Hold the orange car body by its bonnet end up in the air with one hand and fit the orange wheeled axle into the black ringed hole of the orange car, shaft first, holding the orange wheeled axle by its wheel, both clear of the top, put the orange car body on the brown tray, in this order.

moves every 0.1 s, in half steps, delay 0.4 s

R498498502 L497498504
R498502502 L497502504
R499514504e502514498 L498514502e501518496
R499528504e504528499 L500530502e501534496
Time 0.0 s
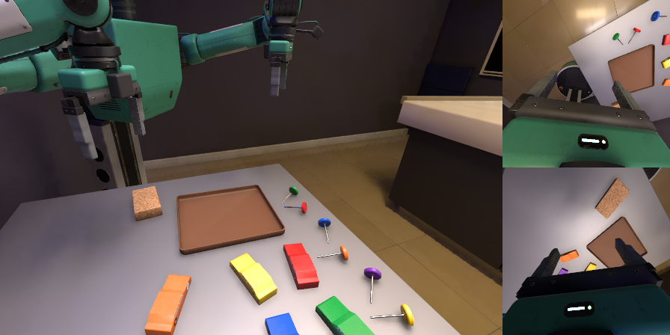C528 R437542352499600500524500597110e356515316 L516531432500600500475500403110e509488525

R500540502e500538500 L500544502e500544498
R498546502e498540500 L500546502e500544498
R498544502e500540500 L497544504e500544498
R497538504e502540500 L497538504e500544498
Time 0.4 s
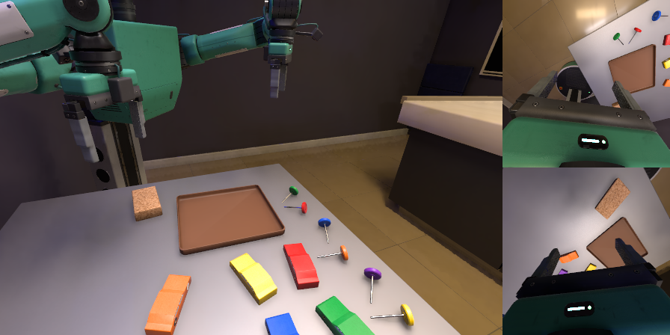C528 R437545352499600500524500597110e356516316 L516533433500600500475500403110e509490525

R497536504e502538498 L497536504e500542498
R498538502e502538500 L498540502e501542496
R500534502e502534498 L498536502e501538496
R500530502e502530498 L500530502e501536496
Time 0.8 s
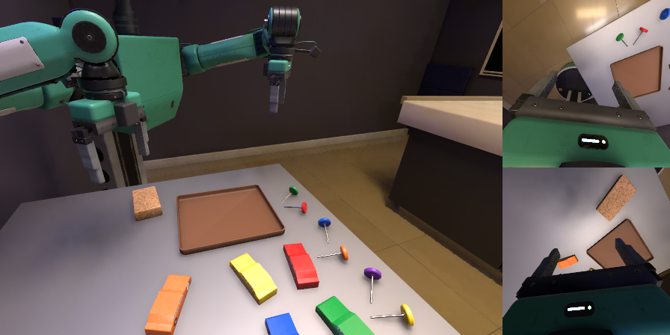C528 R437554352499600500524500597110e356525317 L516542433500600501475501403110e509499525

R497530504e502530500 L499530504e498534498
R497534504e502536498 L497534504e498538498
R498530502e506538499 L498528502e499538496
R500514502e506524499 L498514502e499524496
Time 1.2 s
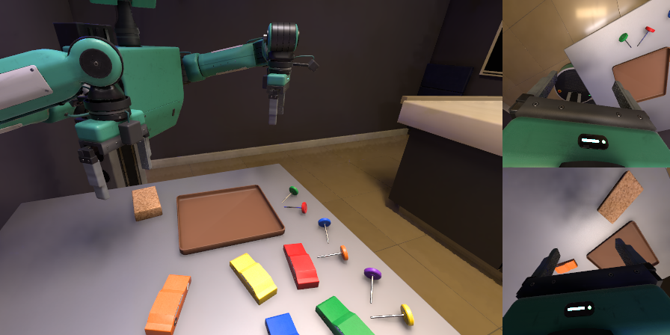C528 R437563352499600500524500597110e356533317 L516551432500600501475501403110e509507525

R500502502
hold
hold
hold
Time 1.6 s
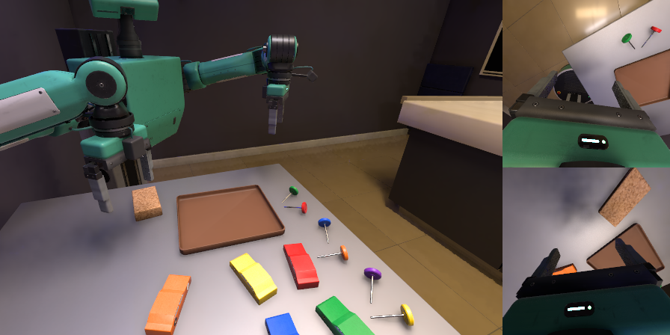C528 R437570352499600500524500597110e356541316 L516558432500600500475500403110e509515524

R500498502500502500500 L500500502
R510500501500508498500 L500498498498500502500
R524502499499518494500 L501496492493502503500
R549506497499538490500 L505496482489504506500
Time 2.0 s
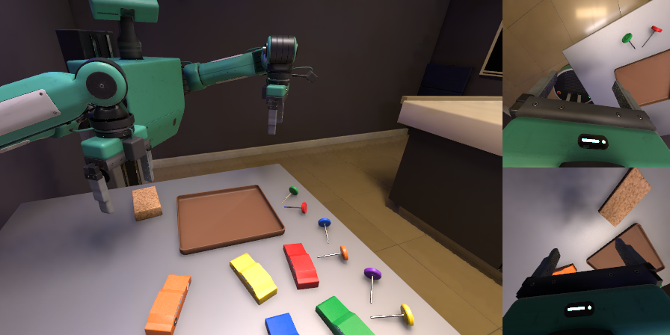C528 R437570352499600500524500597110e356542316 L516558433500600501475501403110e509516524

R576510495502556484500 L508494475486506510500
R600514492507574479500 L511490463480508513500
R617516490512586475500 L515488454476508515500
R623516489516592474500 L516486448471510518500
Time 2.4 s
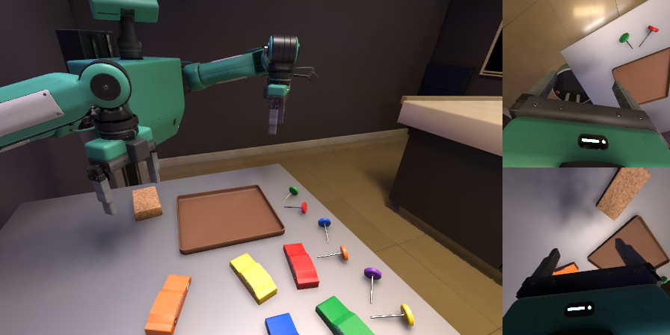C528 R441570351502600500534500594110e358541316 L516558431498600498474497404110e509516524

R625514490520592473460 L516484444467512519460
R624514492524592471460 L517482440465510519460
R625514490528590472460e570448506 L517480440465510517460
R625514490534588473462e577442513 L516480442465510517466
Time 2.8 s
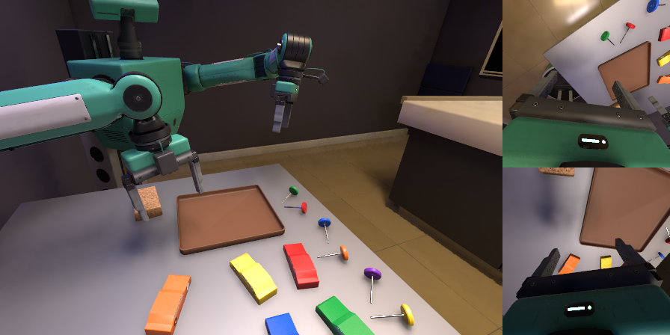C528 R463574349517599500578487561110e367532315 L519556422487598483469480407110e509521522

R627514490538588473500e584442518 L518482444465510515500
R626514492542586474500e590448523 L518482446468508514500
R624512492546584472500e591454527 L515482452470506514500
R623512489550580473500e592462531 L512486459474506510500
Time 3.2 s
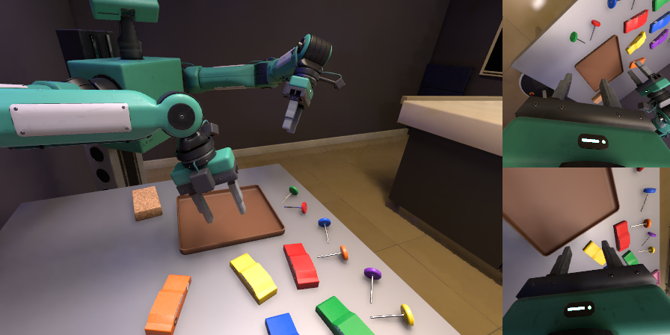C528 R490577347535594501593465494049e381521315 L523552409471588461467453418045e510528516

R621512489552576473500e601462541 L509488469479504507500
R615510490552570475500e597478540 L505490480485502506500
R604508495550562477500e584502532 L501494492492502503500
R579506495541548482500 L500496498
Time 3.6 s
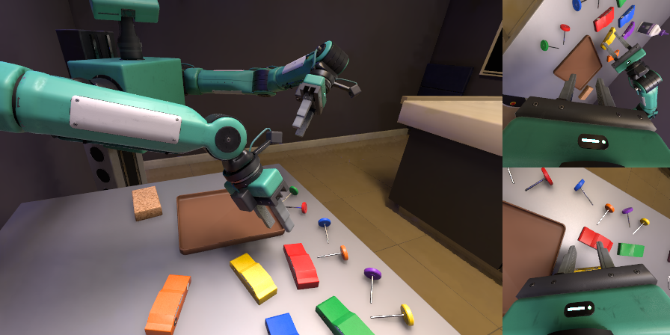C528 R517581344552585502562463430040e400510320 L527549397459573445469432434040e508535508

R555502498530534486500
R528498500517518492500
R510498501507508497500 L495498503
hold
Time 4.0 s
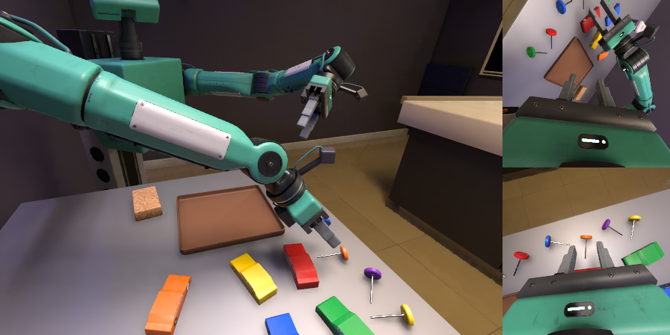C528 R541584342566575502515489402040e419505327 L529548393455566440470425441040e507537503

R500498502500500498500
hold
hold
hold
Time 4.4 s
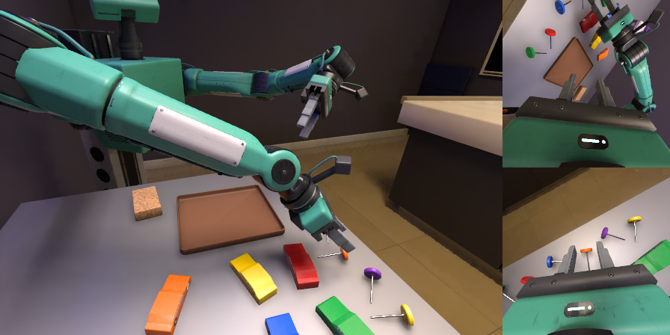C528 R547584341570572502502500400040e424506330 L529547393456566440469426441040e507537503

hold
R497496504
R495494505 L495496505
hold
R495496505
hold
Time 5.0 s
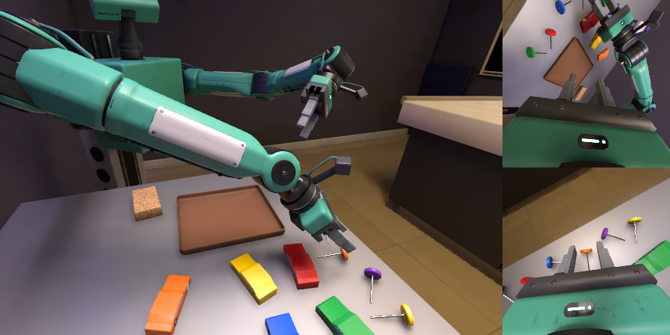C528 R547584341570571502503500400040e424506329 L529547393456566440469426441040e507537503

hold
R503512505
R509528509
R511536510
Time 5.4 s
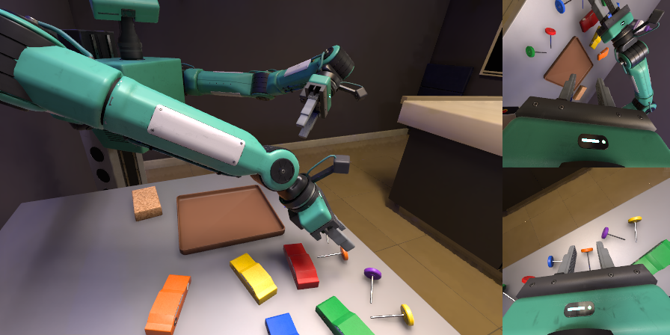C528 R547584342570571502503500400040e424506329 L528547393456566440469426441040e507537503

R511536508
R508532503
R506526503
R503514505
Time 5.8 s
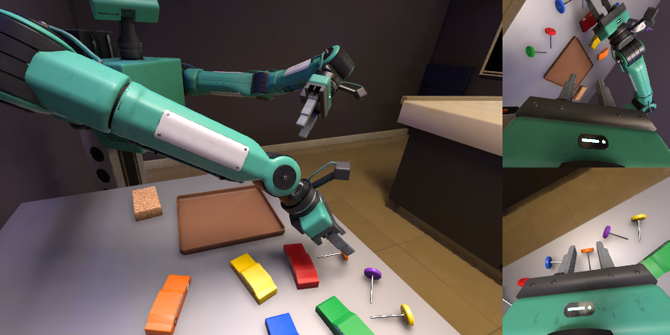C528 R548588342570571502503500400040e426507330 L528547393456566440469426441040e507537503

R499506504
hold
hold
R497496504500502500460
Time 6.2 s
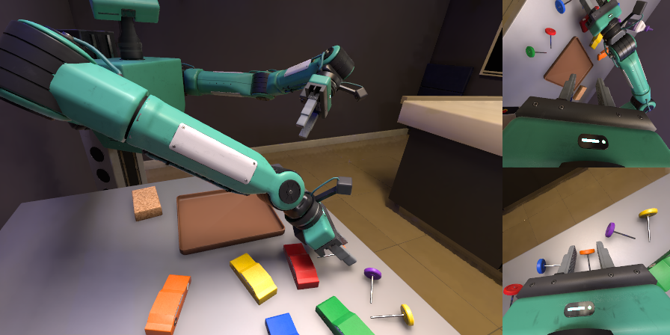C528 R550595342570571502502500400040e431509332 L528547393456566440469426441040e507537503

hold
hold
hold
hold
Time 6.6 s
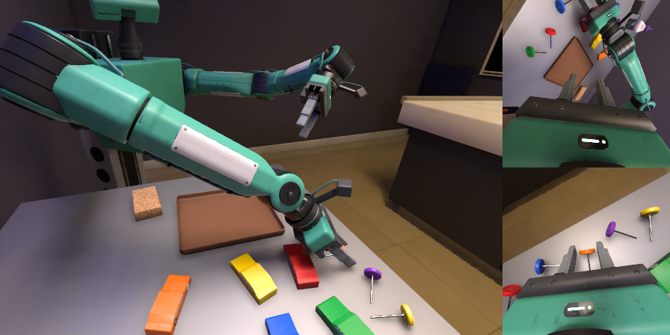C528 R550596342570571502502500400040e432510332 L528547393456566440469426441040e507537503

hold
R493484503
R487468504498498500500
R477446509500494498500
R467432516504490499500e448502470
R462436529507480497500e439522461
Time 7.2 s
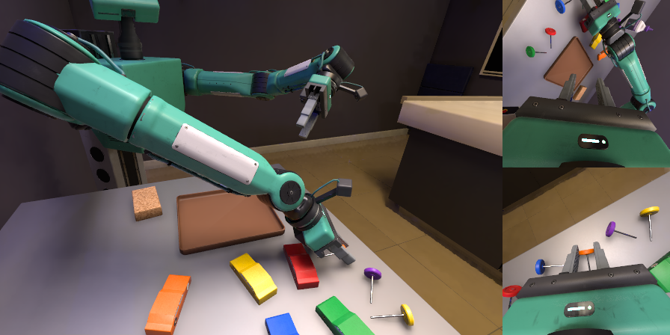C528 R550596342570571501502500400029e432509333 L528547393456566440469426441040e507537503

R458452542509468493500e441536461
R454464556514458490500e445550462
R452466566516452488500e447564462 L498500502
R448466569516448484500e452568467 L493504495
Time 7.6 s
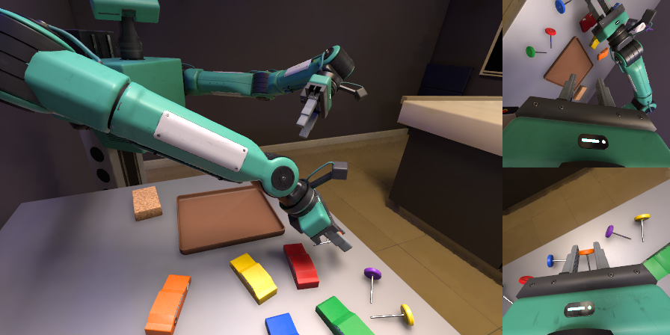C528 R546586344571571505506501400029e424507329 L528547393456566440469426441040e507537503

R446464569519448480500e459556476 L486514488
R443464571519448479500e472534486 L479524479
R445464571520450477500e487516494 L474534472
R450466566520454477500e492510497 L472538468
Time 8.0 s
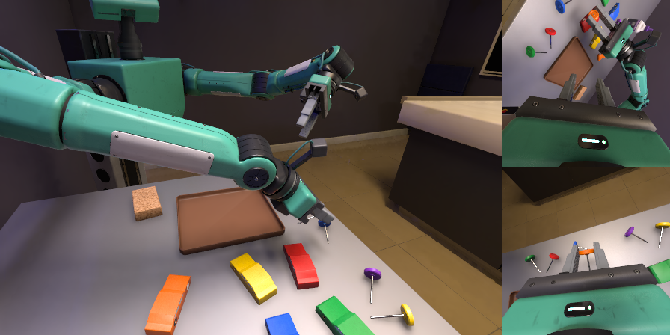C528 R537577355570565531534508406029e411515321 L528547393456566440469426441040e507537503

R456470554517462480500e500512498 L474536468
R466476542512472484500e504508499 L477526475
R476484529510480489500 L484518486
R486492516505490495500 L491508495
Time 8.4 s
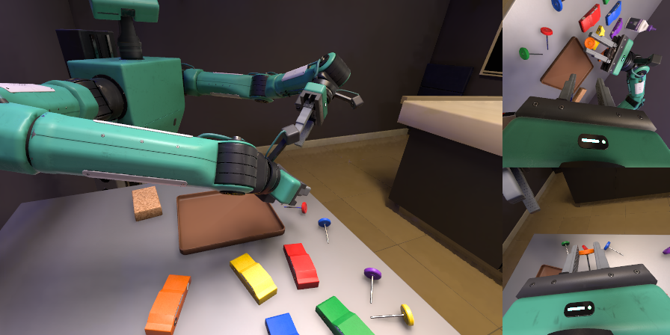C528 R525569370560548564568511428029e403522317 L524552388456566440469426441040e506540501

R495496509e508494503
Re506494503
hold
hold
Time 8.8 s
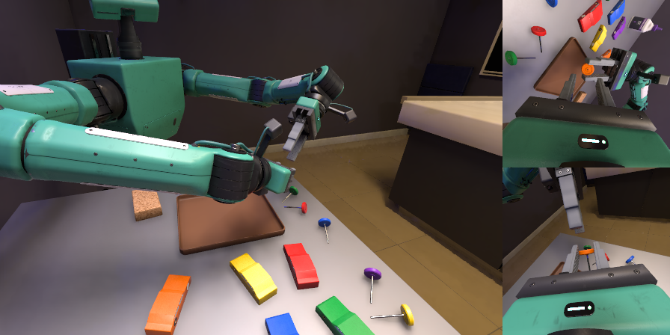C528 R518564378549533580583508445029e402523317 L520559382456566440469426441040e505543497

hold
hold
hold
R500498502
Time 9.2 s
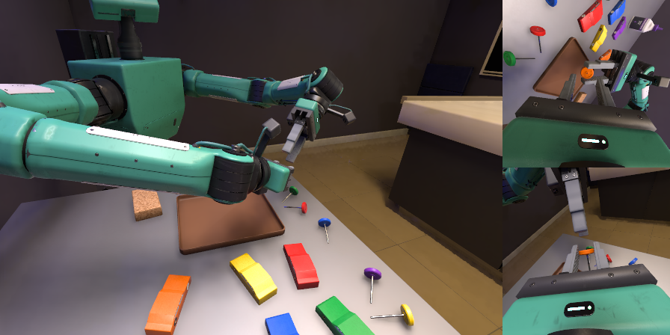C528 R517564379549532581584508446029e402522317 L520559382456566440469426441040e505544497

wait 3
L494504497
L492512489498498500500
L488516484
L486516482
L486516484
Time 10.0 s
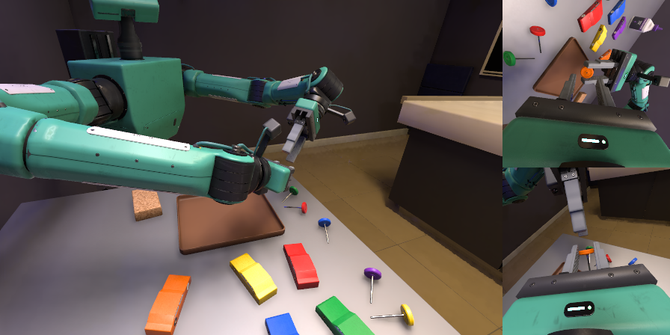C528 R518564379549532581584508446029e402522317 L520559382456566440469426441040e505544497

L488516488
L491510493
L495504495
L496500499
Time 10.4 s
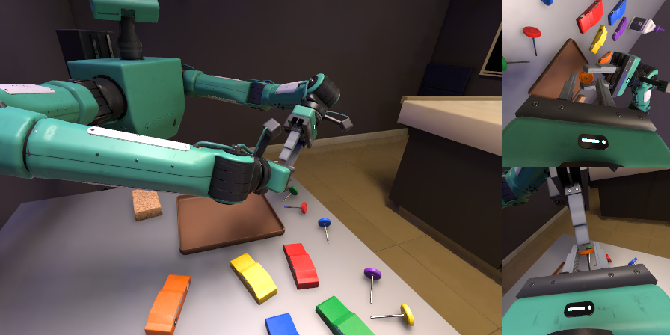C528 R518564379549532581584508446029e402522317 L518563377456566439470425441040e504546495

hold
hold
L499498504498498500460
hold
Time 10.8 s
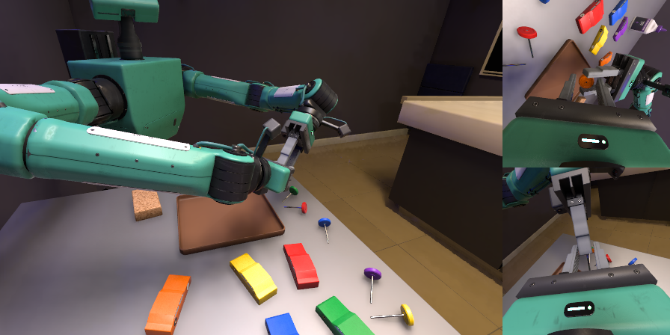C528 R518564379549532581584508446029e402522317 L516566375456566439470425441040e503547493

L497498504500500500500
hold
hold
hold
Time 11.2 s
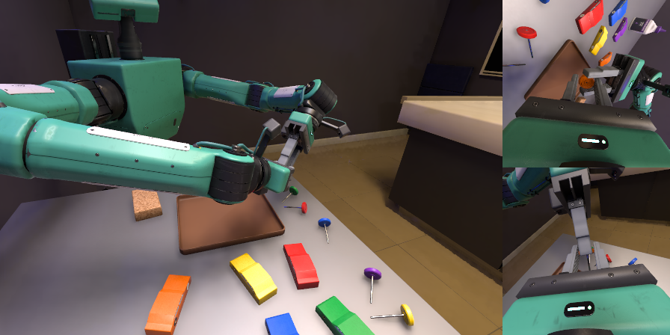C528 R518564379549532581584508446029e402522317 L516566375457565438470425441029e503547493

R500496502500500500515
hold
R498498502
hold
R496498499 L498496502
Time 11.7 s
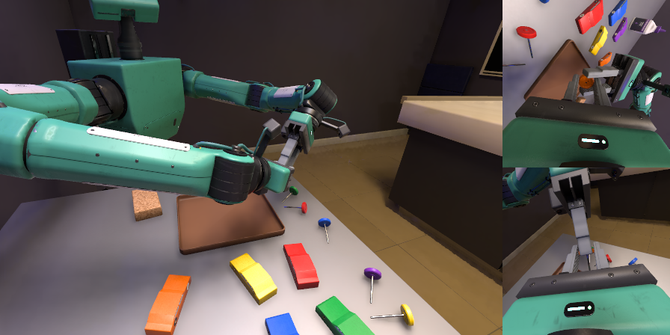C528 R518564379549532581584508446029e402522317 L516566375456565438470425441028e503547493

R491494491e498490502
R483488477500500502500e492476503
R473488464498504512500e481464503
R464492454498510526516e471460504
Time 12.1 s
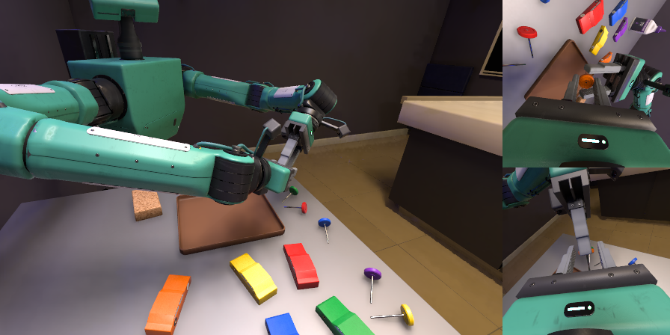C528 R518564379549532581584508446044e402522317 L516566375456566438470425441028e503547493

R460504454498520544500e473452508
R458516458497530560500e480438515 L497496504498498500500
R454524455496542570500e486416526 L497494508496496501500
R449526450495552576500e496396540 L496494512492492503500
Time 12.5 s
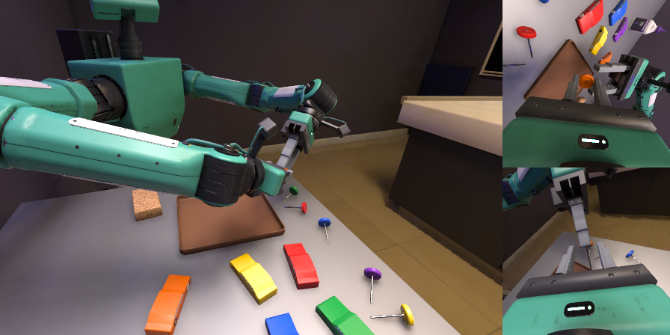C528 R514563372548535580582513444044e399518317 L516566375456566438470425441028e503547493

R445526446493560578500 L496490514485486504500
R445526444491566574500 L494486515481482505500
R445526444488570567500e533388579 L493484517481480507500
R444526441485574563500e531414569 L493484519479480507500
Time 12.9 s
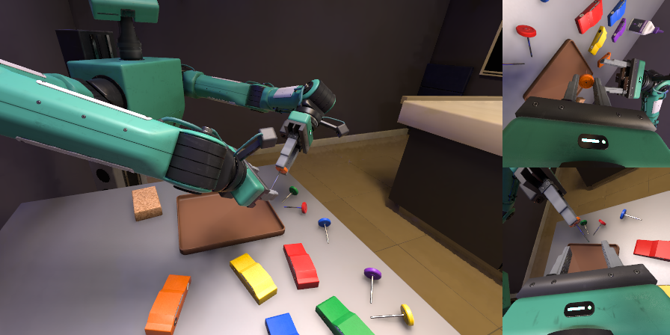C528 R506566363546555570559540430060e393505320 L516565376457565437471424442028e503548495

R444526441482580556500e524438556 L491484519477480507500
R444524441479584549500e525450550 L491484519477480509500
R443522443476586541500e533454553 L491482519478482509500
R445520444473586534500e543458555 L493482519478482509500
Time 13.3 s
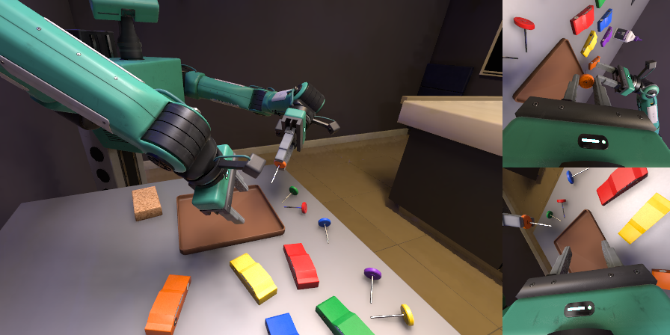C528 R493573349535583543485550415060e394480334 L515563379465553423483416449028e507554506

R447520448472584526500e538472542 L493484519481484507500
R449520450471582520500e527490520 L494488515483488506500
R454516455472572514500e520502505 L495492509487492504500
R461512462473560508500e518506501 L497494508493494503500
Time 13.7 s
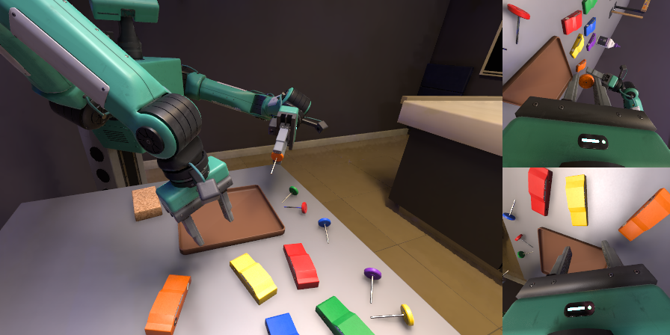C528 R481579336520597511424522439060e398468345 L513559382474538411494408462028e508562518

R471508476479542505500e518506501 L497494506
R484504488486526502500e514506498 L499496504498500502500
R491500495492512501500
R496500499498504502500
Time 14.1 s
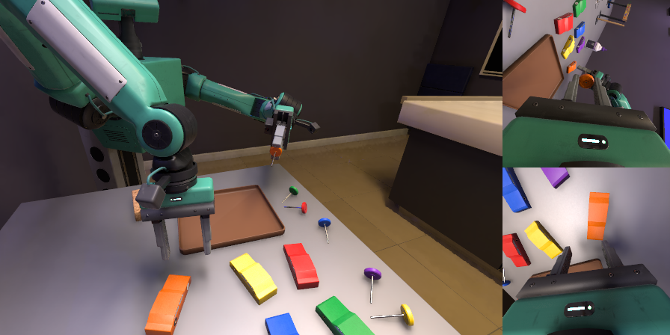C528 R471583325504599483401502488060e402465350 L513558385480527406501404472028e508567525

hold
hold
hold
R497514504e504516484
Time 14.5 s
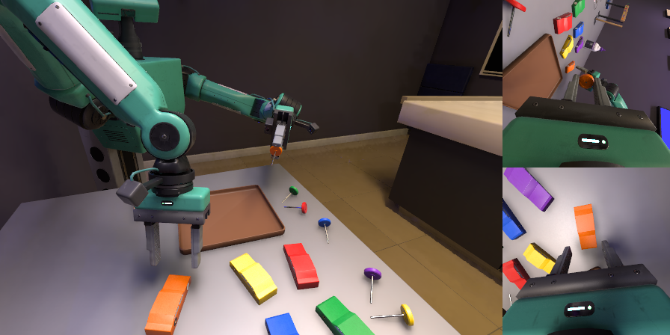C528 R467584322499597474400500505060e403465350 L513557385481526405502404473028e507568525

R493532505500502498500e502528470
R493542503e503536462 L498498502
R496544501e506540460
R496540501e504542460
R498530500e499540464
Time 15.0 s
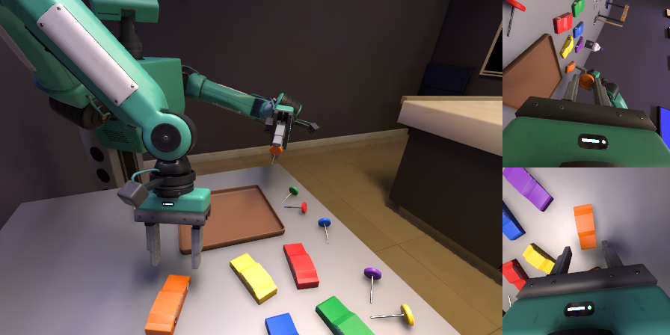C528 R467585322498597474400500505060e404466349 L513557385480526405502404473028e507568525

R498518500e496532471
R498508502e495524479
R498502502e498514488
Re503508494
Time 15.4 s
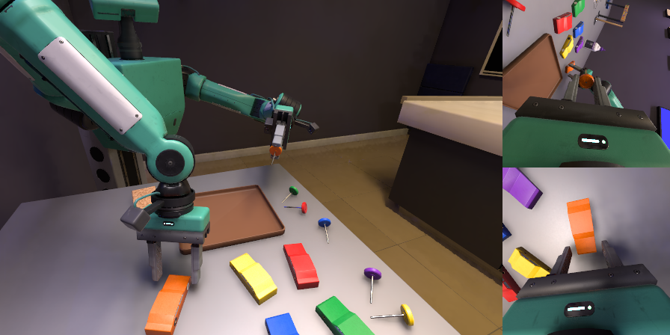C528 R467594322499597474400500506060e404474341 L513557385481526405502404473028e507568525

hold
R497496504500502500460
R498496502500502500460
R498498502500500500460
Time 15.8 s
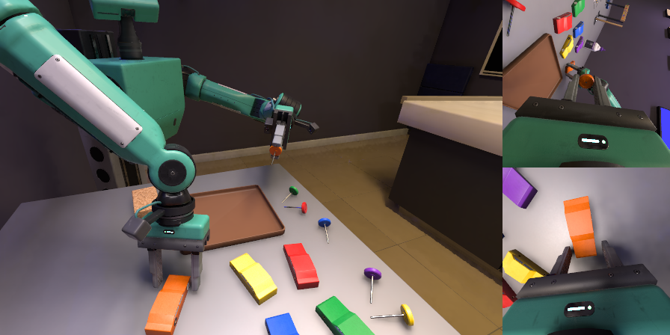C528 R467598322499597474400500506060e402478337 L513557385480526405502404473028e507568525

R500498502500500500460
hold
hold
hold
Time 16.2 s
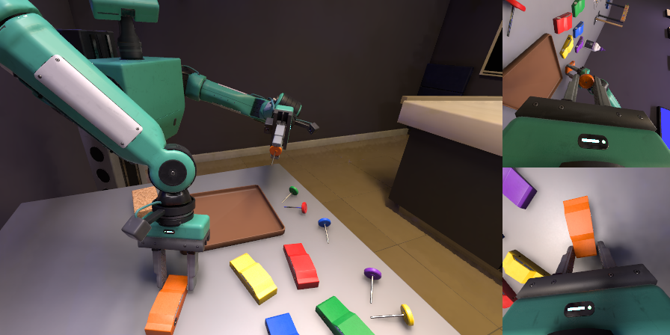C528 R467598322499597474400500507040e402478337 L513557385480526405502404473028e507568525

R497484504e485508490
R499466508500498500500e466512483
R504442517500490498500e457502490
R510428528505480497500e458490500
R524432546507464493500e458496496
R534448559510446489500e460516484
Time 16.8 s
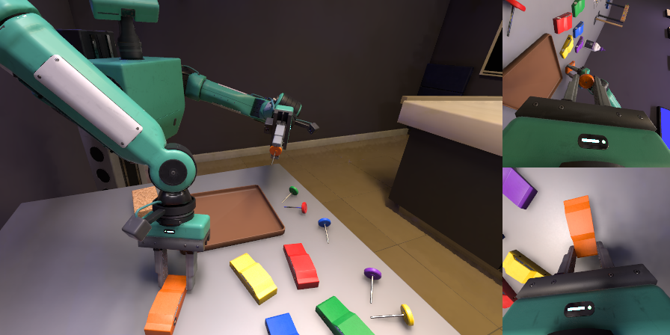C528 R467597322498597474400500507040e400479336 L513557385480526405502404473028e507568525

R546460573510426485500
R552464586509412479500 L498498500
R555462593506408473500 L497500493
R555462593501410468500 L494502485
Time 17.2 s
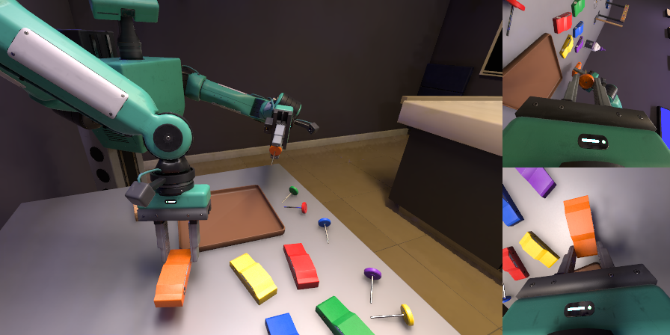C528 R469584328505597478400503491040e390478335 L513557385480526405502404473028e507568525

R550464586495418467500 L493506477
R544468575492430469500 L492506473
R532474557494448475500 L493506477500498498500
R521482539495464481500 L494502485
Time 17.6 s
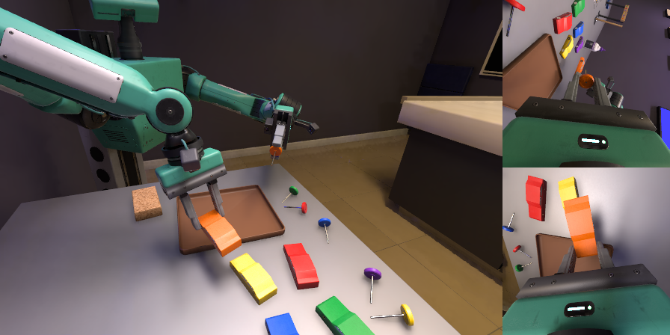C528 R480576345528596494425518436040e382486329 L513557384480526405502404473028e507568525

R511490522497480490500 L497500493
R505496511
R499498504500500498500
hold
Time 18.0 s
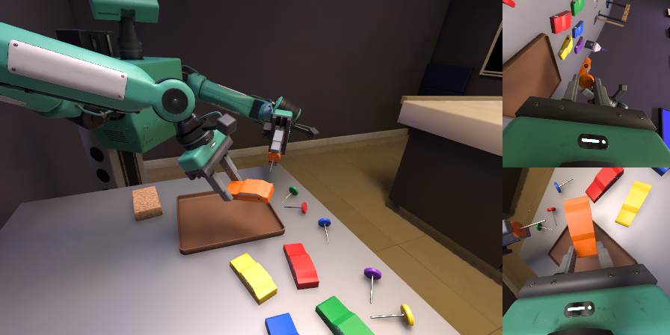C528 R490570360547588510471526408040e381493325 L511559379481526405502404473028e507568520

hold
hold
hold
L494496499498498500500
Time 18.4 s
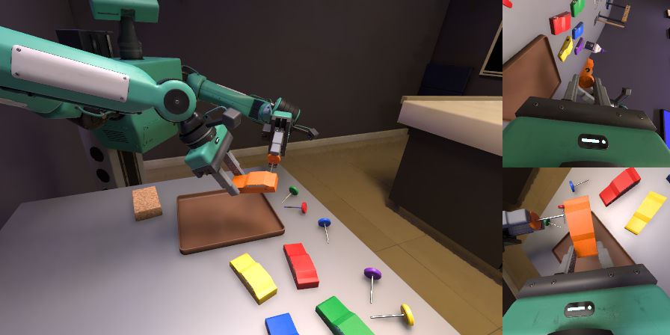C528 R492569363550586514481526405040e381495324 L511559377481526405502404473028e507568519

L491494495496498501500
L491494495496498499500
L495496495
L497498495
L497500495
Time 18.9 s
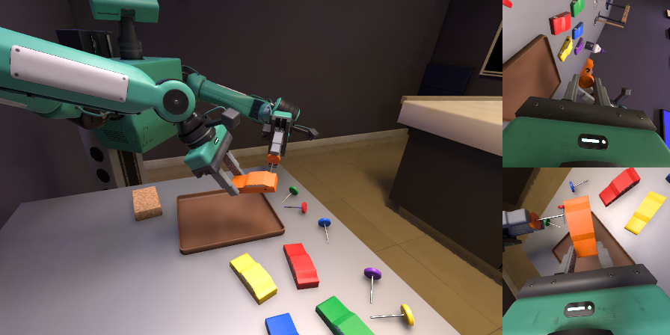C528 R492569363550585513481526405040e381495324 L511559377482526405502404473028e507568519

L498500498
L498498500
L496498499
hold
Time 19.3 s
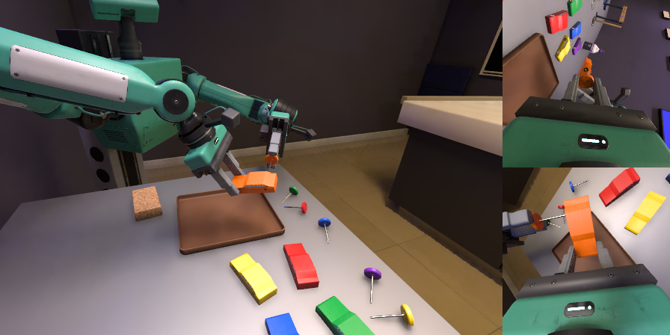C528 R491569363550585513481526405040e381495324 L510559375483524405502403475028e506568517

hold
hold
L496500497
L495502489
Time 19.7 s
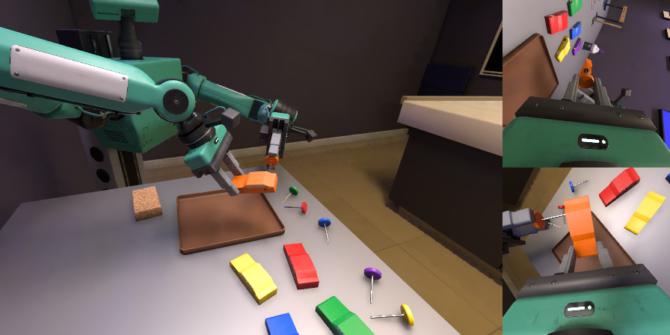C528 R491569363550585513481526405040e381495324 L510559375483524404502403475028e506568517

L493504479
L492504471
L492506469
L488506468
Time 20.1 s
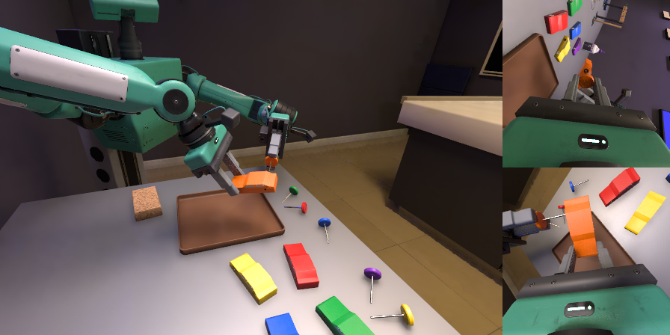C528 R491569363550585513481526405040e381495324 L510559374483524404502403475028e506568516

L490506472
L491504478
L494502485500500500500
L495500491
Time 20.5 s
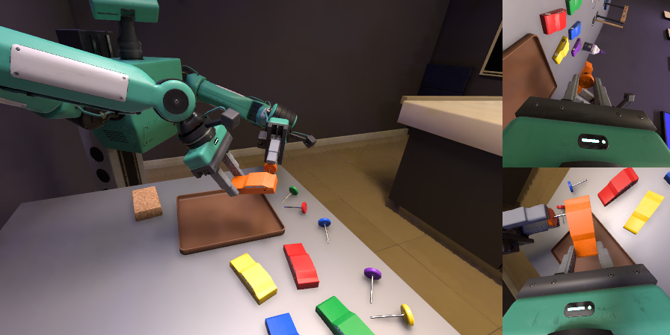C528 R491569362550586513480526405040e381494324 L509561367483524404502403475029e505568511

hold
hold
hold
L497498504
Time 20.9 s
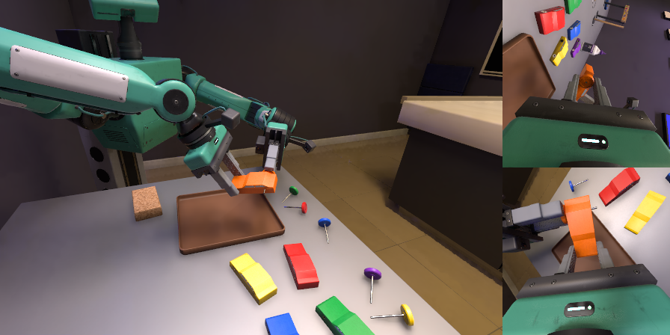C528 R491569362550586513480526405040e381495324 L508562363483524404502403475028e503568506

L497498506500500500515
hold
hold
hold
L499496504
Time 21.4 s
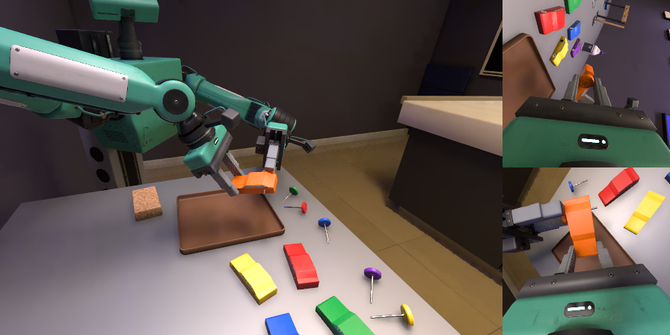C528 R491569362550586513480526405040e381495324 L508562363483524404502403475029e503568505

L502494514
R497498504 L502490529
R495504507498500502500 L505484547
R492512511497500506500 L509478562
R484534524496500512500 L512472574e517488563
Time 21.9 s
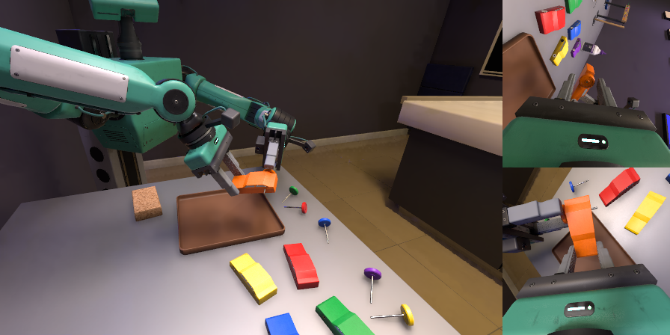C528 R492569363550585513481526405040e381495324 L508562363483524405502403475043e503568506

R475558535493498519500 L513468579
R469574544490498525500 L512466572
R467578546490500525500 L509470562
R473570536493500519500 L505480539
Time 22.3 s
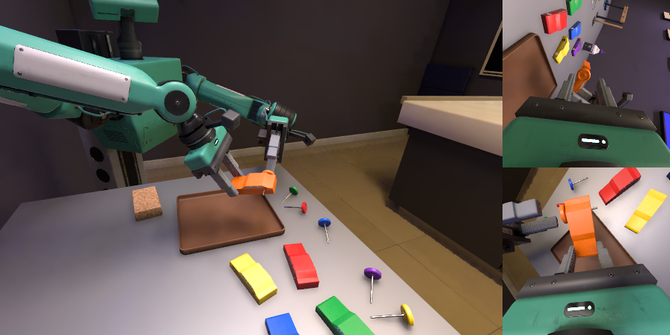C528 R491570363549586513480525405040e382494324 L509560372483524404502403475043e506568514

R480556523496500514500 L499490518
R488540510 L497496504
R493526505
R498514502
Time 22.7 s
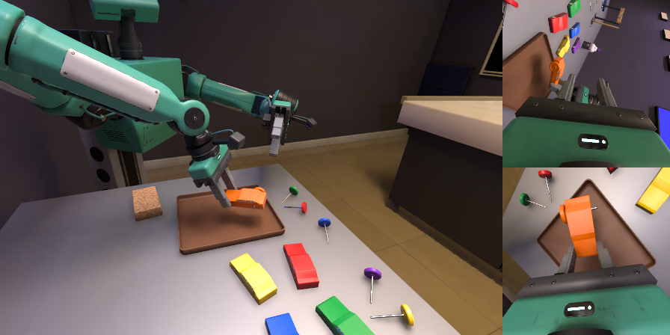C528 R485585371534594507477515404040e396486330 L512553387483524404502403475043e509565528

R500506502
R500502502
hold
hold
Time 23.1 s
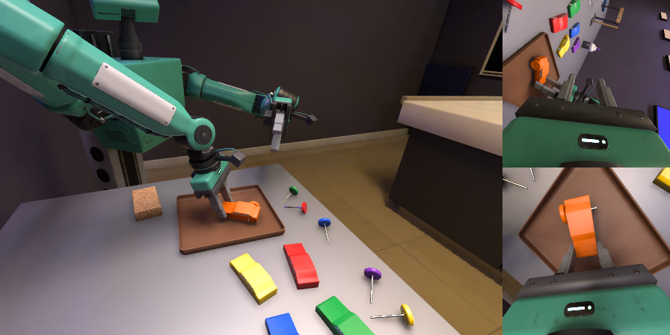C528 R483595374528596506476512404040e405486332 L512552388483525405502403475043e509565530

hold
hold
L500498502
hold
hold
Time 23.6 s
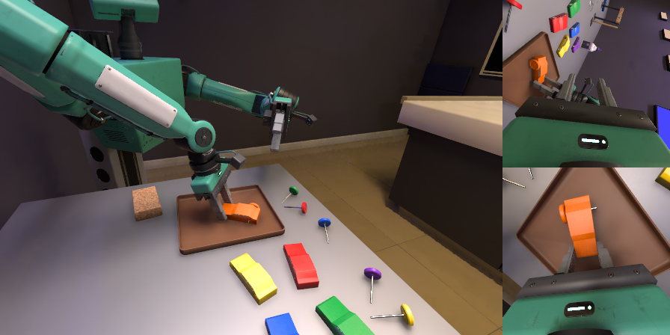C528 R483596374528596505476512404040e406486333 L513552389483525405502403475043e509565530

hold
R498500502500500500510
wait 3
R498492502
R498480502
R496456501
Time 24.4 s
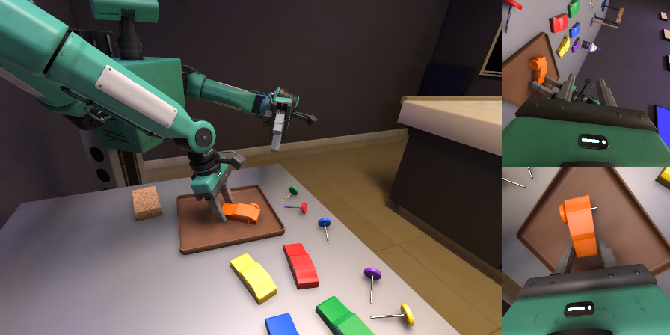C528 R483596374528596505476512404050e406486333 L513552389483525405502403475043e509565530

R494426501
R492408501e444490494
R492402501
R494416501
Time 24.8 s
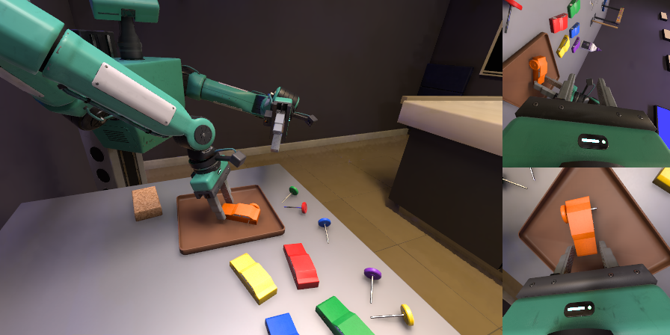C528 R483594374528596505476512404050e405486332 L513552388483525405502403475043e509565530

R496442501
R498468502
R498486502
hold
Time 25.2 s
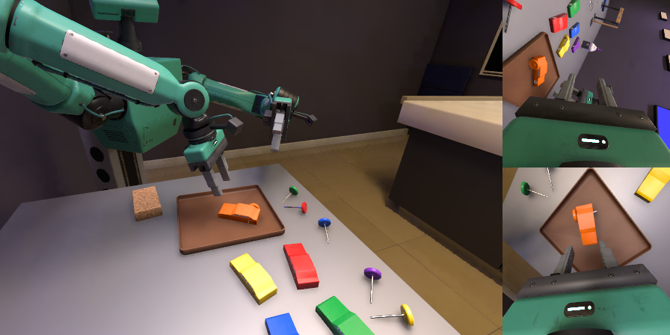C528 R481577374528596506477512404050e393483332 L513552389483524405502403475043e509565530

hold
hold
hold
hold
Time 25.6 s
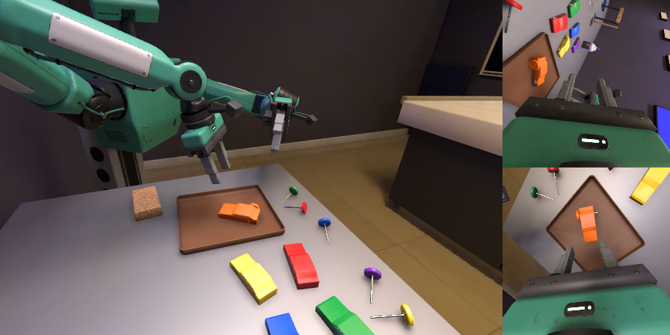C528 R481569374528596506477512404050e388482332 L513552389483525405502403475043e509565530

L498498502
hold
hold
hold
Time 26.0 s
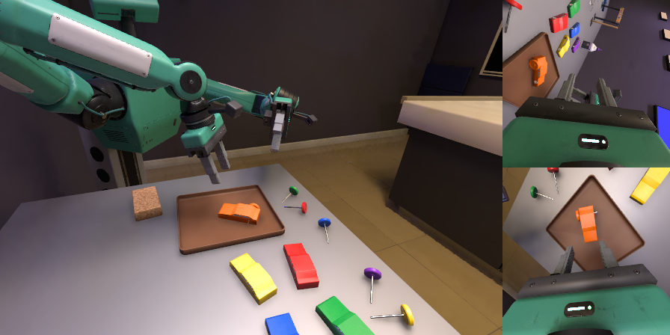C528 R481569374528596506477512404050e388482332 L513552389483525405502403475043e509565530

hold
hold
hold
hold
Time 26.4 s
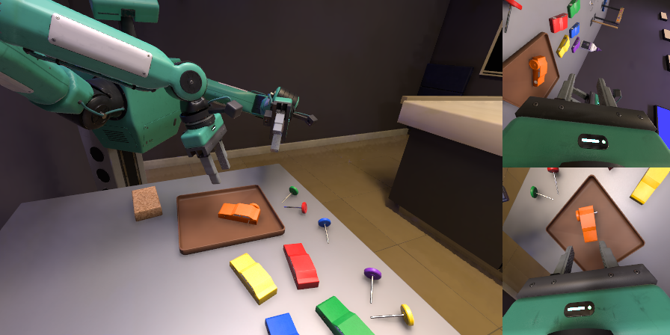C528 R481569374528596506477512404050e388482332 L513552388483525405502403475043e509565529

done
